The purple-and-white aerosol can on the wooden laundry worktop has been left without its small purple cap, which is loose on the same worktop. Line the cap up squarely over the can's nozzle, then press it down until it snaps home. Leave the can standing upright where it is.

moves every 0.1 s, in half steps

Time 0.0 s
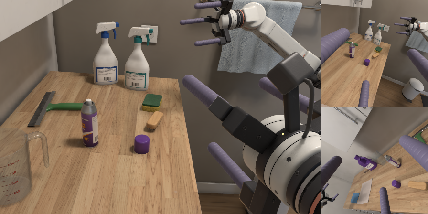C529 R523551478409508459460513591116e665595508 L520545331469508595585458531116e623536219

R502498499 L502498499
R496506493499502498500
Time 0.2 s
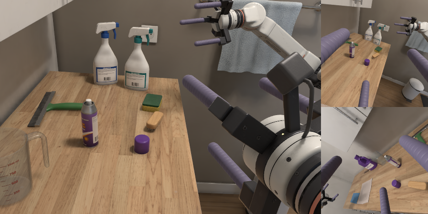C529 R523551478409508459460513591116e665595508 L520545331469508595585458531116e623536219

R484516482498506493500
R472528471496508491500
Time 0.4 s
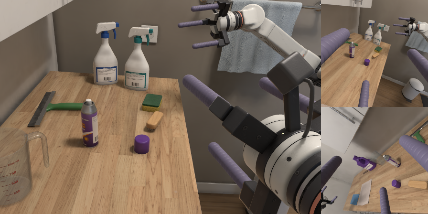C529 R520553475408511461463515592116e665593509 L520545331469508595585458531116e623536219

R466540461495512486500
R464548454494514484496
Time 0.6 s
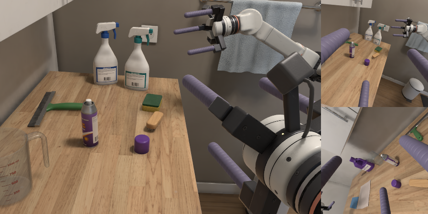C529 R516559471407515465468519593116e663589511 L520545331469508595585458531116e623536219

R467546451494514484500
R469546449494512484490
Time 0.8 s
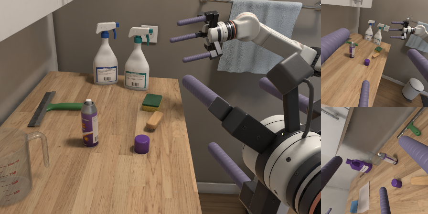C529 R512564465407520469474523594106e660585514 L520545331469508595585458531116e623536219

R471550448494514484500
R474552444492514484500
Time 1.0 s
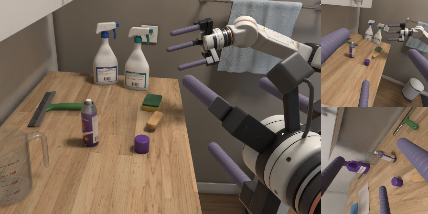C529 R509570459407525473480527594106e655581516 L520545331469508595585458531116e623536219

R476550445492514484494
R480550446494514482500
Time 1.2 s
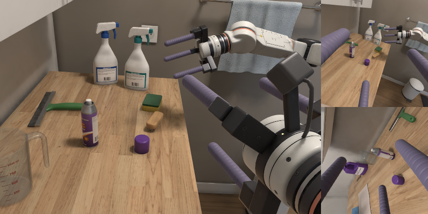C529 R506576453408530477487531594100e649577518 L520545331469508595585458531116e623536219

R482548446494514482494
R486546449494514484500
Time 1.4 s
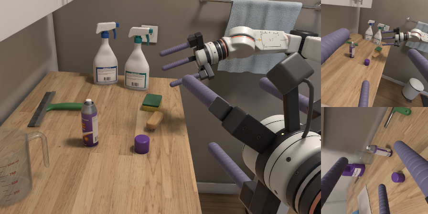C529 R504580449408535480492533594094e641569519 L520545331469508595585458531116e623536219

R490544454495512486500
R492540457495512488495
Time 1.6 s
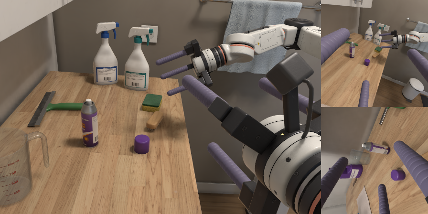C529 R502586442410540485500535594090e633559520 L520545331469508595585458531116e623536219

R492542455495512486500e416408488
R493546451493510486500e411420476
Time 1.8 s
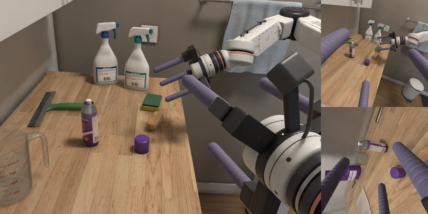C529 R501590438411544488505537593089e626550519 L520545331469508595585458531116e623536219

R493556445492512484497
R493556445494514484500
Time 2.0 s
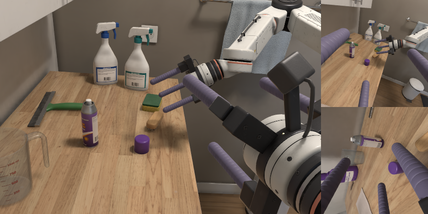C529 R500597432413549491512539591086e614541515 L520545331469508595585458531116e623536219

R496560448494514482500
R498564448494512484500
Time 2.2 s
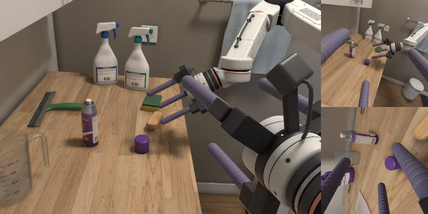C529 R500604426416554494520540589086e603535510 L520545331469508595585458531116e623536219

R501566455495508488500
R499558469498504493500
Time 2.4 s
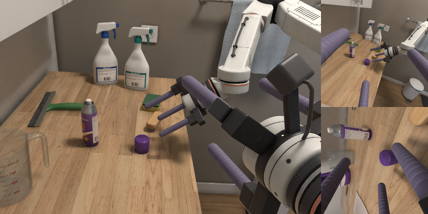C529 R499610422418557495523541588086e594533504 L520545331469508595585458531116e623536219

R500546484
R501528494
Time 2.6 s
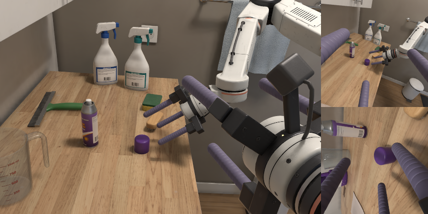C529 R499616420419558496524541588086e590534501 L520545331469508595585458531116e623536219

hold
R504500501
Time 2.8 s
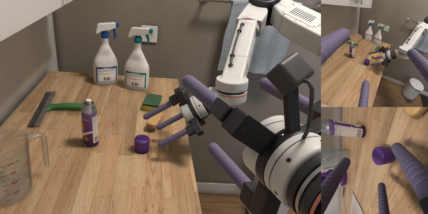C529 R499617420418558496524541588086e589535501 L520545331469508595585458531116e624536219

L504498501
hold
hold
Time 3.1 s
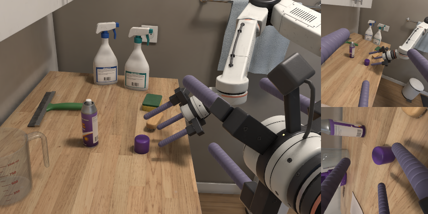C529 R499617419418558495524541588086e589535501 L520545331469508595585458531116e624536219

hold
R503496503
hold
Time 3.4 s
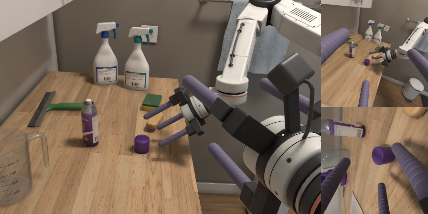C529 R499617420418558495524541588086e589535501 L520545331469508595585458531116e624536219

hold
hold
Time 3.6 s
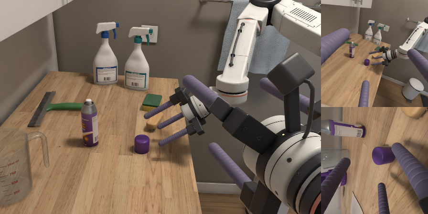C529 R499617420418558495524541588086e589535501 L520545331469508595585458531116e623536219

R482512500
R461526499500502502500
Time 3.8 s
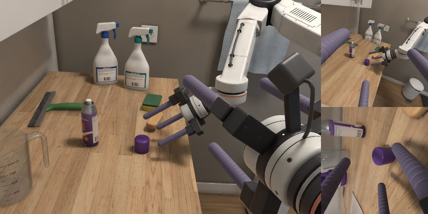C529 R499617420418558495524541588086e588535501 L520545331469508595585458531116e623536219

R451532498
R451532498
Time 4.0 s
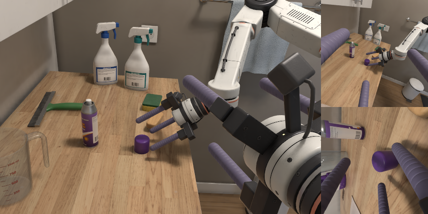C529 R492622419418557496524541588086e584537498 L520545331469508595585458531116e623536219

R463526499
R475516500
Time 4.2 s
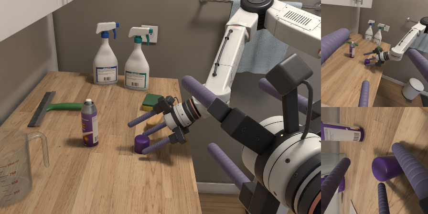C529 R487625419418557496525541588086e581538496 L520546331469508595585458531116e623536219

R487508501
R494504501
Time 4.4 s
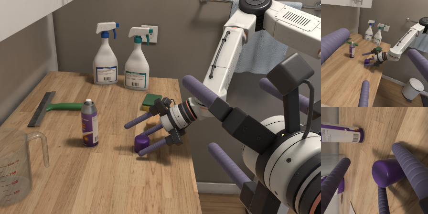C529 R485626419418557496525541588086e580539495 L520545331469508595585458531116e624536219

hold
hold
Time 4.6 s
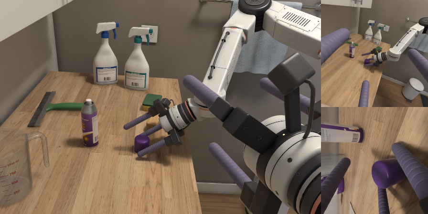C529 R485627419418557496524541588086e579539494 L520545331469508595585458531116e624536218

R501498502500500500460
R501498502500500500460
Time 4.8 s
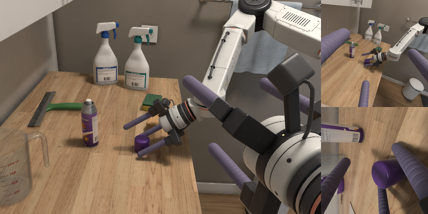C529 R485627419418557496524541588086e579539494 L520545331469508595585458531116e624536219

R502498500500500500460
R504498501500500500460
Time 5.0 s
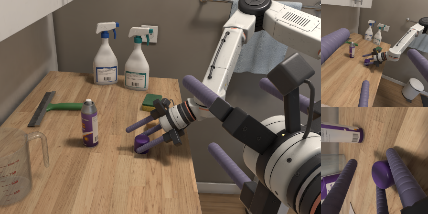C529 R485627419418557496524541588056e579539494 L520545331469508595585458531116e624536219

R502498500500500500460
R501498502500500500490
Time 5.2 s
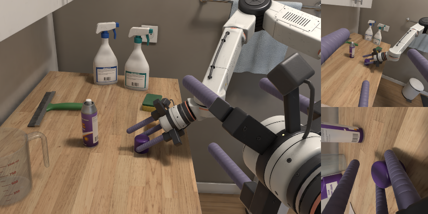C529 R485627419418557496524541588053e579539494 L520545331469508595585458531116e624536219

R502498500500500500490
R502498500500500500490
R502498500500500500490
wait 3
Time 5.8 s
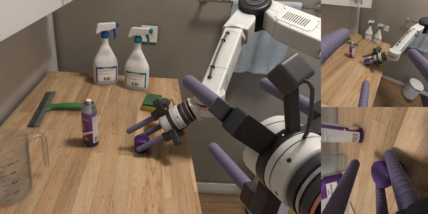C529 R485627419418558496524541588053e579539494 L520545331469508595585458531116e624536219

hold
hold
R502480500
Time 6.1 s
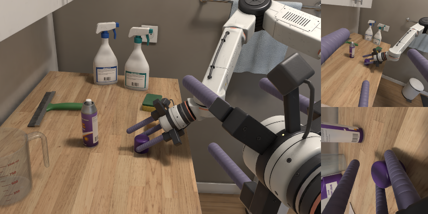C529 R485626419418558496524541588053e579539494 L520545331469508595585458531116e624536219

R501460502
R497440503
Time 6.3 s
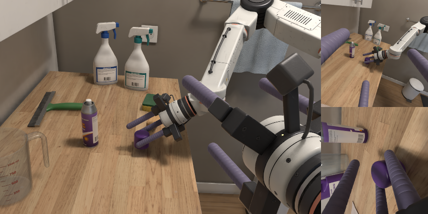C529 R485621419418558496524541588053e581537495 L520545331469508595585458531116e624536219

R489424502
R481414502
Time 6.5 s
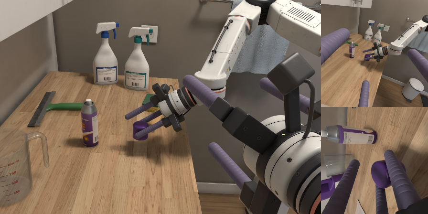C529 R483615419418557496524541588053e583533496 L520545331469508595585458531116e624536219

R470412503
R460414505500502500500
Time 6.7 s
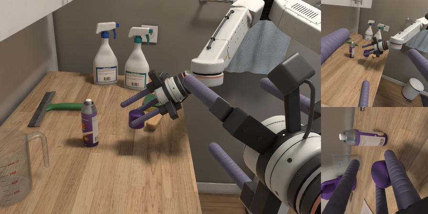C529 R479603420418558496525541588053e584529496 L520545331469508595585458531116e624536219

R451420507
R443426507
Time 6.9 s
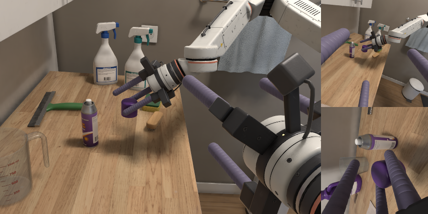C529 R473595420418558497525541588052e585525494 L520545331469508595585458531116e624536219

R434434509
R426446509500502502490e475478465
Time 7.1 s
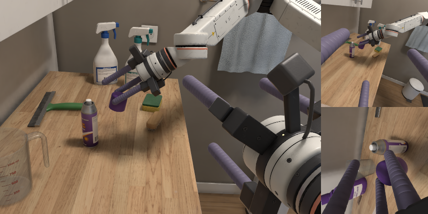C529 R465588421418558497526541588050e583522492 L520545331469508595585458531116e624536219

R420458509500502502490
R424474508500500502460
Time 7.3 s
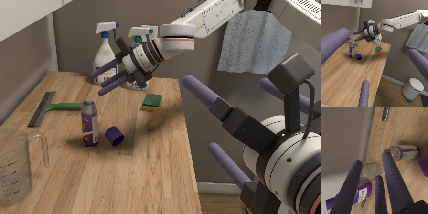C529 R456584422418557497526541587043e580520487 L520545331469508595585458531116e624536219

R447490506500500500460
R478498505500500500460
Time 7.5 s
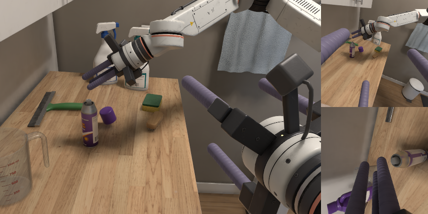C529 R451584422418558497526541588008e577520484 L520546331469508595585458531116e624536219

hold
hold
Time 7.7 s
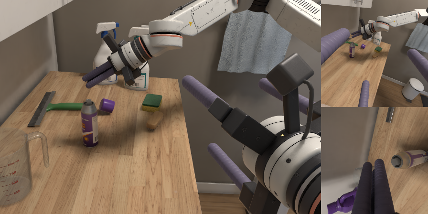C529 R451584422418558497526541587008e577520484 L520545331469508595585458531116e624536218

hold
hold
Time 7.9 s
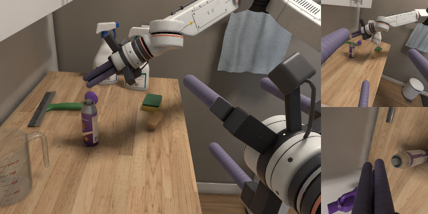C529 R451584422418557497526541587008e577521484 L520545331469508595585458531116e624536218

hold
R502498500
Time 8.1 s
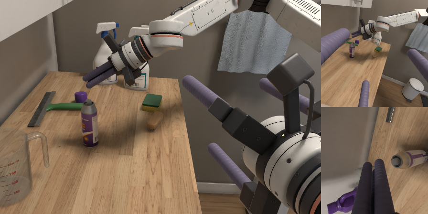C529 R451584422418557497526541587008e577521484 L520545331469508595585458531116e624536219

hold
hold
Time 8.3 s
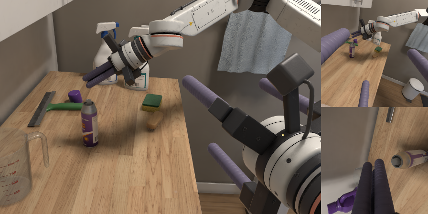C529 R451584422418557497526541587008e577521484 L520545331469508595585458531116e624536219

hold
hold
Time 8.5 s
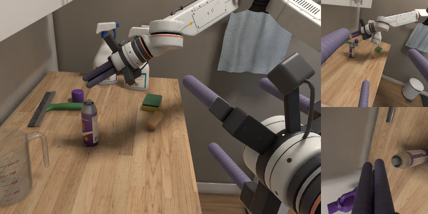C529 R451584422418557497526541587008e577521484 L520545331469508595585458531116e624536219

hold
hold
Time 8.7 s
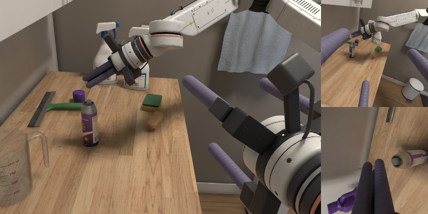C529 R451584422418557497526541587008e577521484 L520545331469508595585458531116e624536219

hold
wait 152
R503498505
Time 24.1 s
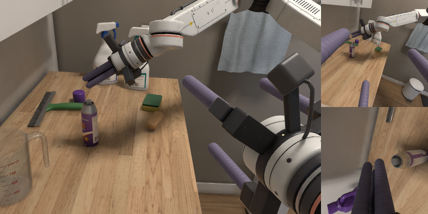C529 R451584422418557497526541588008e577521484 L520545331469508595585458531116e624536219

R501504523
R498512543500502502500
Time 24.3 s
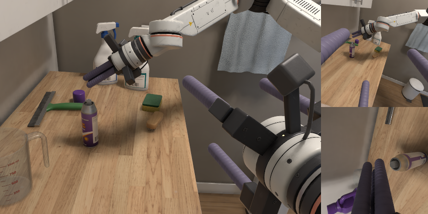C529 R450585425418557498526541587008e578521485 L520545331469508595585458531116e624536219

R496520567500506502500
R494526585500506502511
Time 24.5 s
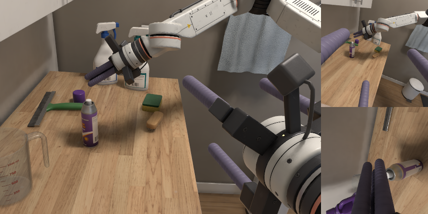C529 R450587433418557500528541587008e579523488 L520545331469508595585458531116e624536219

R493532597500506502500
R491536605500508502529
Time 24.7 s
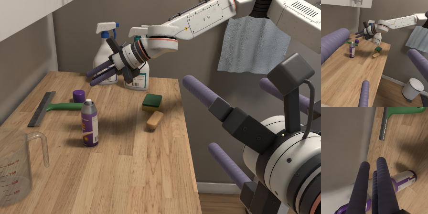C529 R448591444417556501530542586028e581526492 L520545331469508595585458531116e624536219

R489538606501508502500
R487538604501508502519
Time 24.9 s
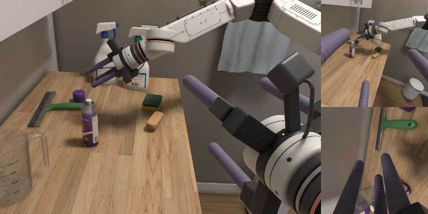C529 R447596456417556504532541585042e583530495 L520545331469508595585458531116e624536219

R486540601499508504500
R482542599499506504518
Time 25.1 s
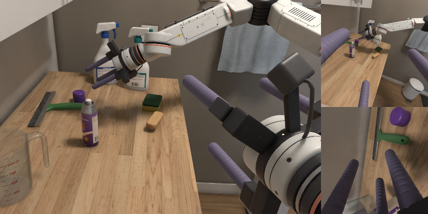C529 R445601467417555506534542584061e585534498 L520545331469508595585458531116e624536219

R478548598501506502500
R476548591501508502500
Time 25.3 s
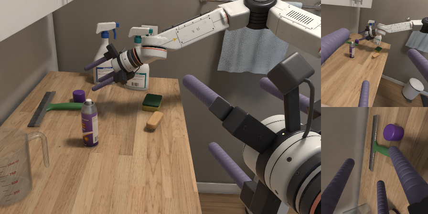C529 R442606477416554508535542584071e585537499 L520545331469508595585458531116e624536219

R473550576501508502500
R471548559500506502500
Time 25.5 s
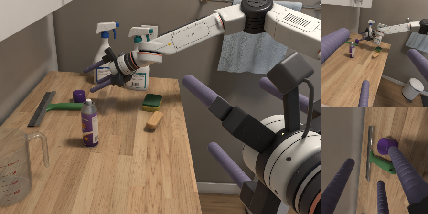C529 R439611484416554510537542583071e583541498 L520545331469508595585458531116e624536219

R475538535500504502500
R480526516501504502500
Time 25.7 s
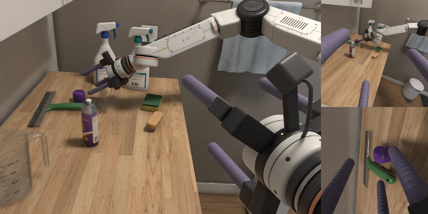C529 R435616489416553511538542582071e580544496 L520545331469508595585458531116e624536219

R490512506
hold
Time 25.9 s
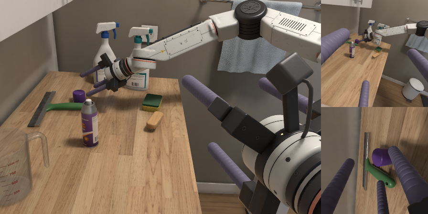C529 R434617489416553512539542582071e578546495 L520545331469508595585458531116e624536218

hold
hold
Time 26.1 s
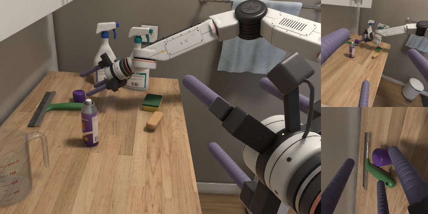C529 R434617489416553512539542582071e578546495 L520545331469508595585458531116e624536218

hold
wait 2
R503498497
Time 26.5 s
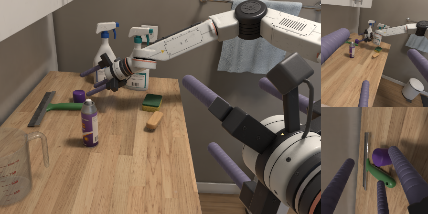C529 R434617489416553512539542582071e578546495 L520545331469508595585458531116e624536219

hold
hold
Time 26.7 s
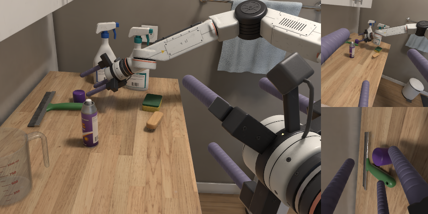C529 R434617489416553512539542582071e578546495 L520545331469508595585458531116e624536219

hold
R481510502498500501494
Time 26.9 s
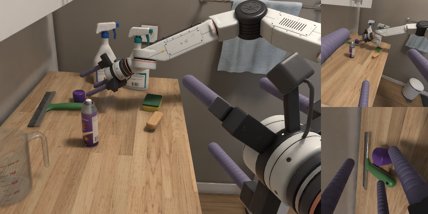C529 R434617489416553512539542582071e578546495 L520545331469508595585458531116e624536218

R462522503
R452528505
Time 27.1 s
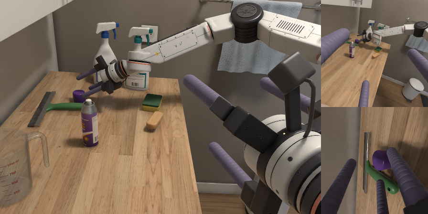C529 R429621489416553512538543582065e574548491 L520545331469508595585458531116e624536218

R453528505
R464522504
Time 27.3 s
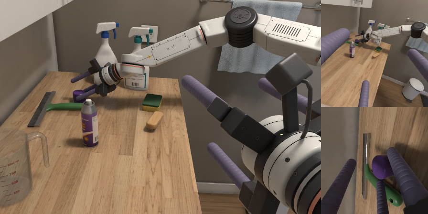C529 R423624490416553512538543582065e569551486 L520546331469508595585458531116e624536219

R477512503
R487502503
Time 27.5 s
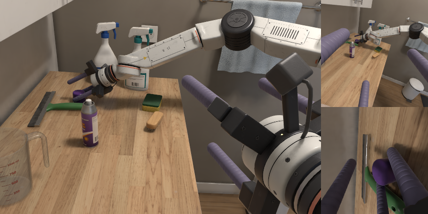C529 R420626490416553512538543582065e566552481 L520545331469508595585458531116e624536218

R496502501
R500500500
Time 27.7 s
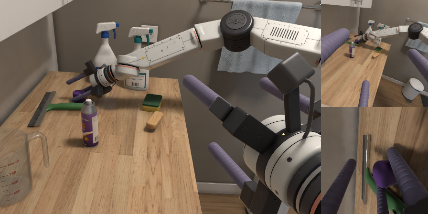C529 R420626490416553512538543582065e564553480 L520545331469508595585458531116e624536218

hold
hold
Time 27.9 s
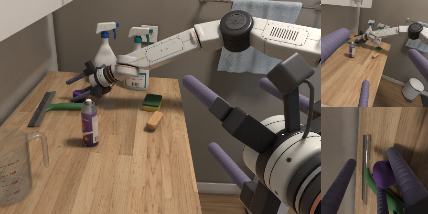C529 R419626491416553512538543582065e564553479 L520545331469508595585458531116e624536218

R506498499500500500460
R506498499500500500460
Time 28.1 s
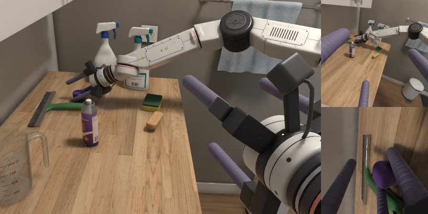C529 R420626491416553512538543582065e564553479 L520545331469508595585458531116e624536218

R505496497500500500460
hold
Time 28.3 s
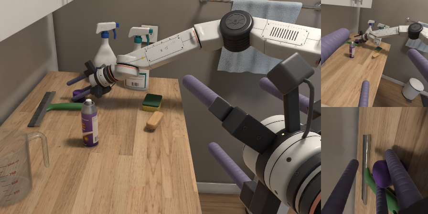C529 R419626490416553512538543582055e564553479 L520545331469508595585458531116e624536218

R504498499500500500490
R506498499500500500490
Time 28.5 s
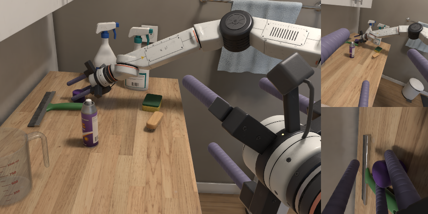C529 R419626491416553512538543582054e564553479 L520545331469508595585458531116e624536218

R507498498502500500490
R507498498500500500490
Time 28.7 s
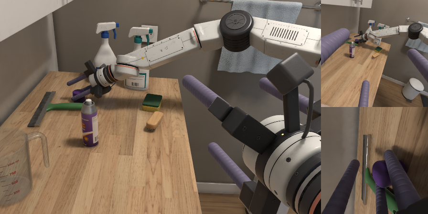C529 R420626490416553512538543582053e564553479 L520545331469508595585458531116e624536218

hold
R504496499
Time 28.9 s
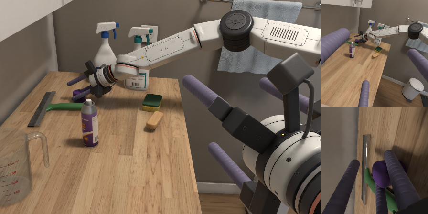C529 R420626491416553512538543582053e564553479 L520545331469508595585458531116e624536218

hold
hold
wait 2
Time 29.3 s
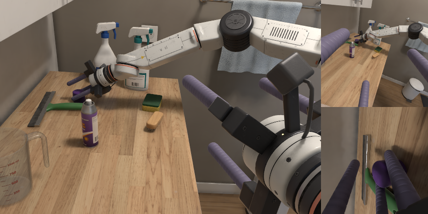C529 R419626491416553512538543582053e564553479 L520545331469508595585458531116e624536218

R507498498
R509498496
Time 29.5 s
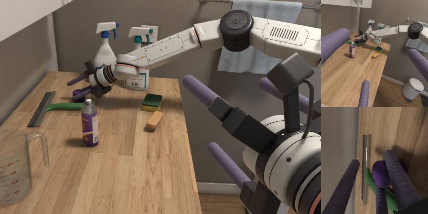C529 R420626490416553512538543582053e564553479 L520545331469508595585458531116e624536218

R509498498
hold
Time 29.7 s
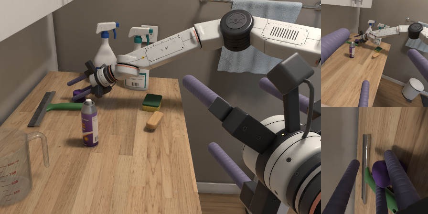C529 R420626490416553512538543582053e564553479 L520545331469508595585458531116e624536218

hold
hold
R507480498
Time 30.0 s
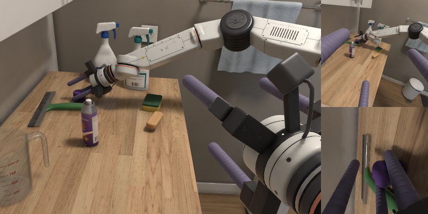C529 R420626490416553512538543582053e564553479 L520545331469508595585458531116e624536218

R508458494
R512436484
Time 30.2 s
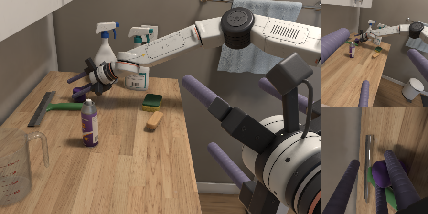C529 R420622490416553512538543582053e565550480 L520545331469508595585458531116e624536218

R515422473502496500500e513446507
R520416460
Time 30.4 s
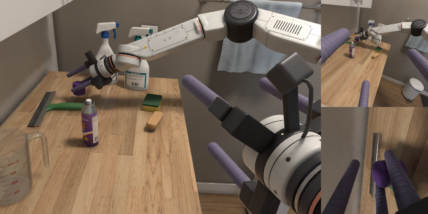C529 R421614488416553511537543582053e567544482 L520545331469508595585458531116e624536218

R525418448500496500500
R528424437500494500500
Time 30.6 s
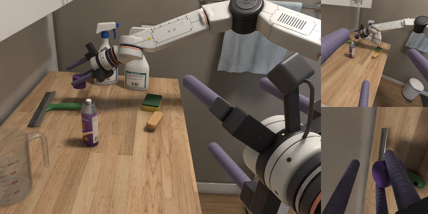C529 R423605482415552510536543583053e570537484 L520545331469508595585458531116e624536218

R530432429500494500500
R531442423500494500500
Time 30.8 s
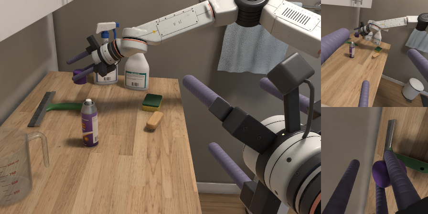C529 R426597475415552508534543584053e573532485 L520545331469508595585458531116e624536218

R530448417500494500500
R533454413500494500500
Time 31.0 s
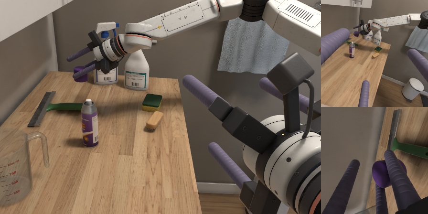C529 R430591466415552506532543584053e575528486 L520545331469508595585458531116e624536219

R534462411500494498500
R534470410500494498500
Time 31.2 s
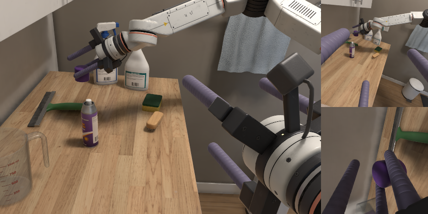C529 R432588458415552505531542585053e576524485 L520545331469508595585458531116e624536219

R535474408500494500500e498472481
R537482406500494500500e495476480
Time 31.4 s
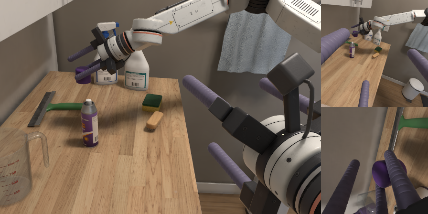C529 R437585446415553503529542586053e577521484 L520545331469508595585458531116e624536219

R537488408500494500500e491480477
R532496417500494500500
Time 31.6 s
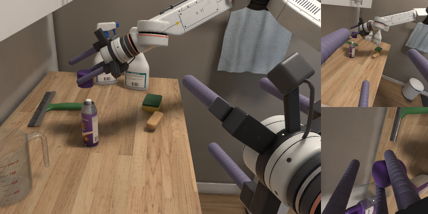C529 R441583435415553501527542587053e576518482 L520545331469508595585458531116e624536219

R528502428
R521506446500496500500
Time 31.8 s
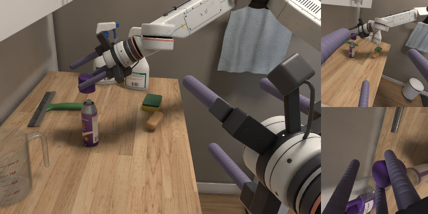C529 R444584427415553500526542587053e575517480 L520545331469508595585458531116e624536219

R515506464
R508502483
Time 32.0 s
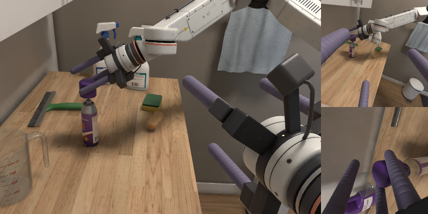C529 R445585424415553499525542587053e574517479 L520545331469508595585458531116e624536219

hold
R504498501
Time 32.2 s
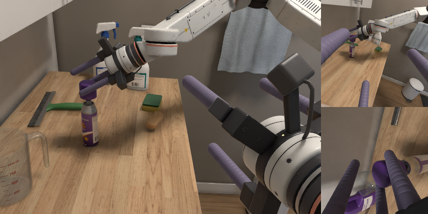C529 R446585422415553499525542587053e574517478 L520545331469508595585458531116e624536219

hold
hold
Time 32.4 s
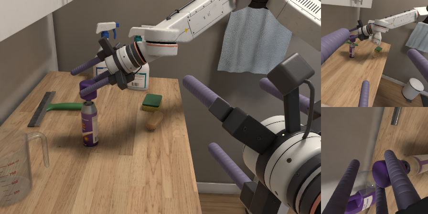C529 R446585422415553499525542587053e574517478 L520545331469508595585458531116e624536219

R501506502498500500500
R501516504
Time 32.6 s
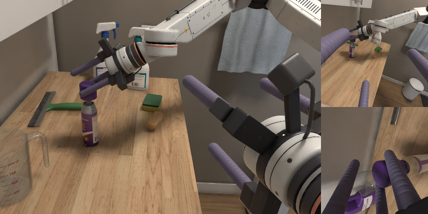C529 R446586422415553499525542587053e574517479 L520545331469508595585458531116e624536218

R501526504
R501532504
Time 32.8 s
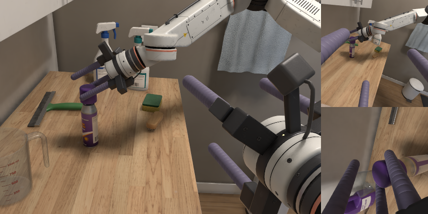C529 R446589422415553498525542587054e573519479 L520545331469508595585458531116e624536218

R503528503
R504522501
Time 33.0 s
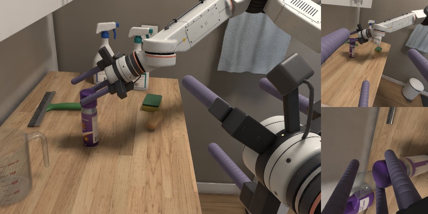C529 R446592423415553498525542587054e573521479 L520545331469508595585458531116e624536219

R504516501
R502512500
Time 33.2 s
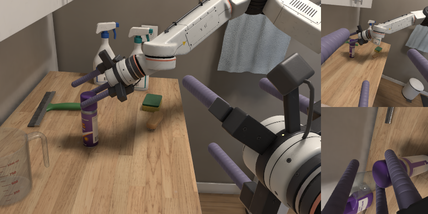C529 R446594423415553499525543587055e572522479 L520545331469508595585458531116e624536219

R502510500
R503510503
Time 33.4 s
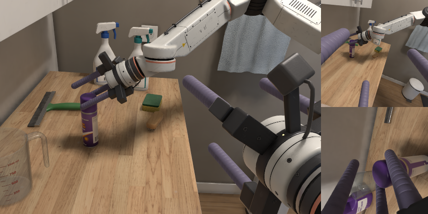C529 R445595422415553498525543587055e572523479 L520545331469508595585458531116e624536218

R503512503
R503520503
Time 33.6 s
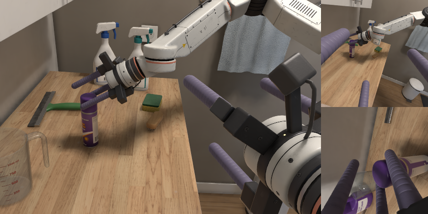C529 R446595422415552498525543587055e572523479 L520545331469508595585458531116e624536218

R503528503
R503534503
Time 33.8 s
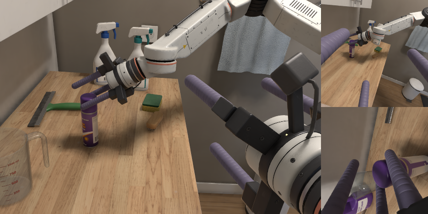C529 R446595422414551498524543587055e571524479 L521545331469508595585458531116e624536219

hold
R503532503499500496500
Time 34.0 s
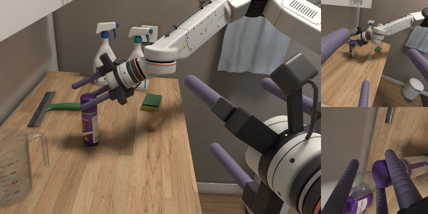C529 R446596423414551498524543587055e571524480 L521545331469508595585458531116e623536219

hold
hold
R503520503
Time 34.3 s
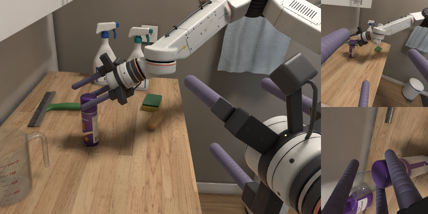C529 R446596423414551498524543587055e571524480 L521545331469508595585458531116e623536219

R501512502
R501506502
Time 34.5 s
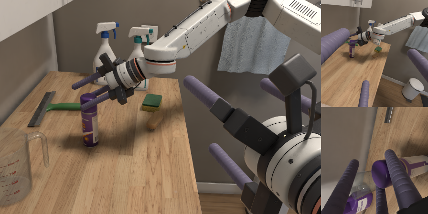C529 R446596423415552498524543587055e571524480 L520545331469508595585458531116e623536219

R501502502500500498530
hold
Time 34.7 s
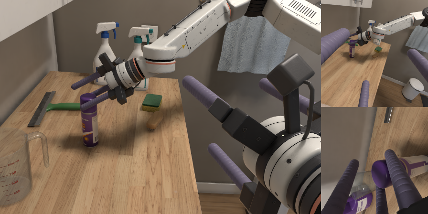C529 R445596422415552498524543587055e572524479 L520545331469508595585458531116e623536219

hold
hold
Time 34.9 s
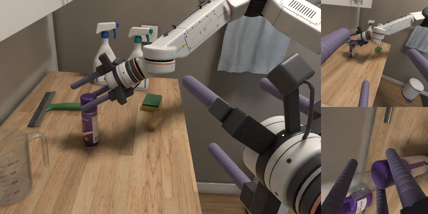C529 R445596423415553498525543587072e572524479 L520545331469508595585458531116e624536219

hold
R504496501
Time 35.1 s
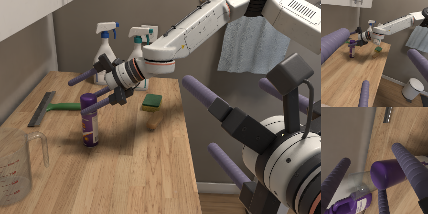C529 R445597423415553498525543587085e572524479 L520545331469508595585458531116e624536219

R508494502500500500508
R522484501
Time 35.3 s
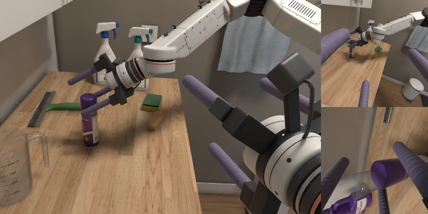C529 R446596423415553498525543587093e572523480 L520545331469508595585458531116e624536218

R541472502500500500516
R564456501
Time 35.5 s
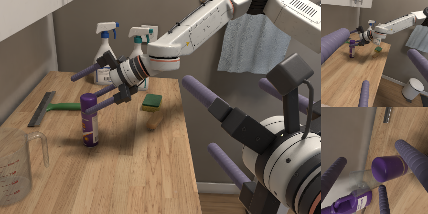C529 R450593423415553498525543587108e575521482 L520545331469508595585458531116e624536218

R578444502500500500507e549462528
R578440502e551462527
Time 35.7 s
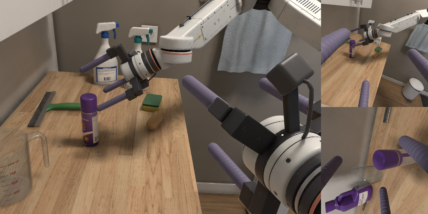C529 R458587423415553498524543587116e580517486 L520545331469508595585458531116e624536218

R567446502e546470523
R549458502
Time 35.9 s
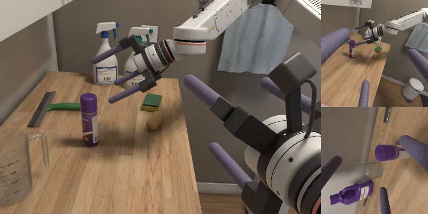C529 R464583423415552498524543587115e586514489 L520545331469508595585458531116e624536219

R534468502
R518484500
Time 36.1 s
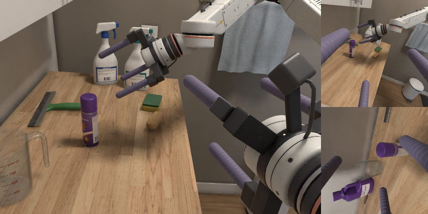C529 R469578423415553498524543587115e589512491 L520545331469508595585458531116e624536219

hold
hold
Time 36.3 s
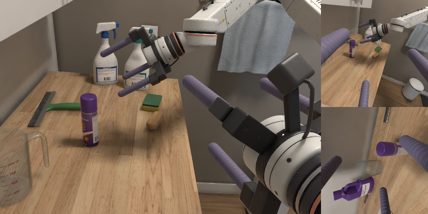C529 R470577423415553498525543587115e590512491 L520545331469508595585458531116e623536219

hold
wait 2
R501496502
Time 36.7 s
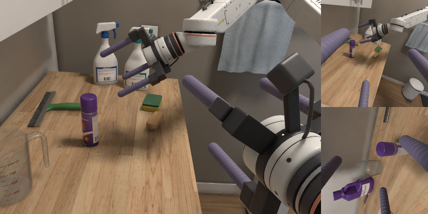C529 R470577423415553498525543587115e590512491 L520545331469508595585458531116e624536219

R501496504
R501498504
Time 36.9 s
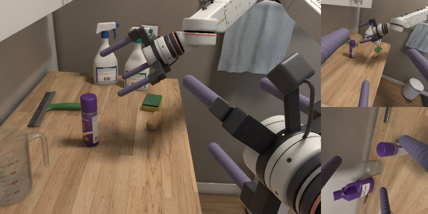C529 R470577423415553498525543587115e590512491 L520545331469508595585458531116e624536219

hold
hold
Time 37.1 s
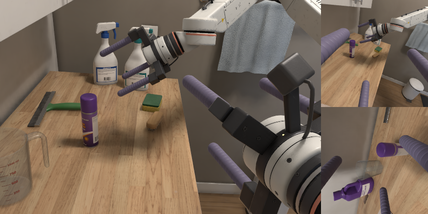C529 R470577424415553498525543587115e590512491 L520545331469508595585458531116e624536219

hold
hold
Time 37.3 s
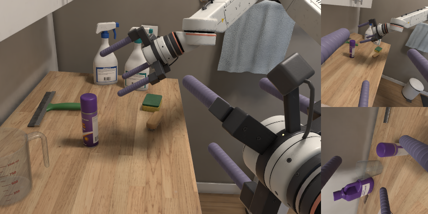C529 R470577424415553498525543587115e590512491 L520545331469508595585458531116e624536219

hold
hold
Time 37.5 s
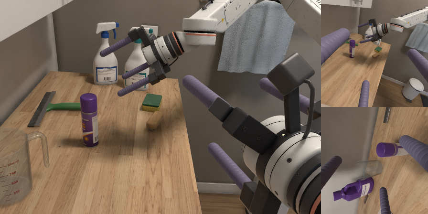C529 R470577424415553498525543587115e590512491 L520545331469508595585458531116e624536219

hold
hold
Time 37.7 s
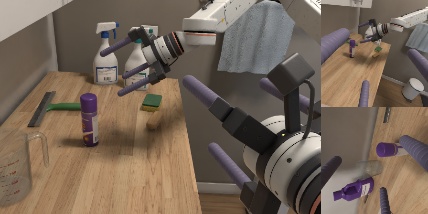C529 R470577424415553498525543587115e590512491 L520545331469508595585458531116e624536219

done
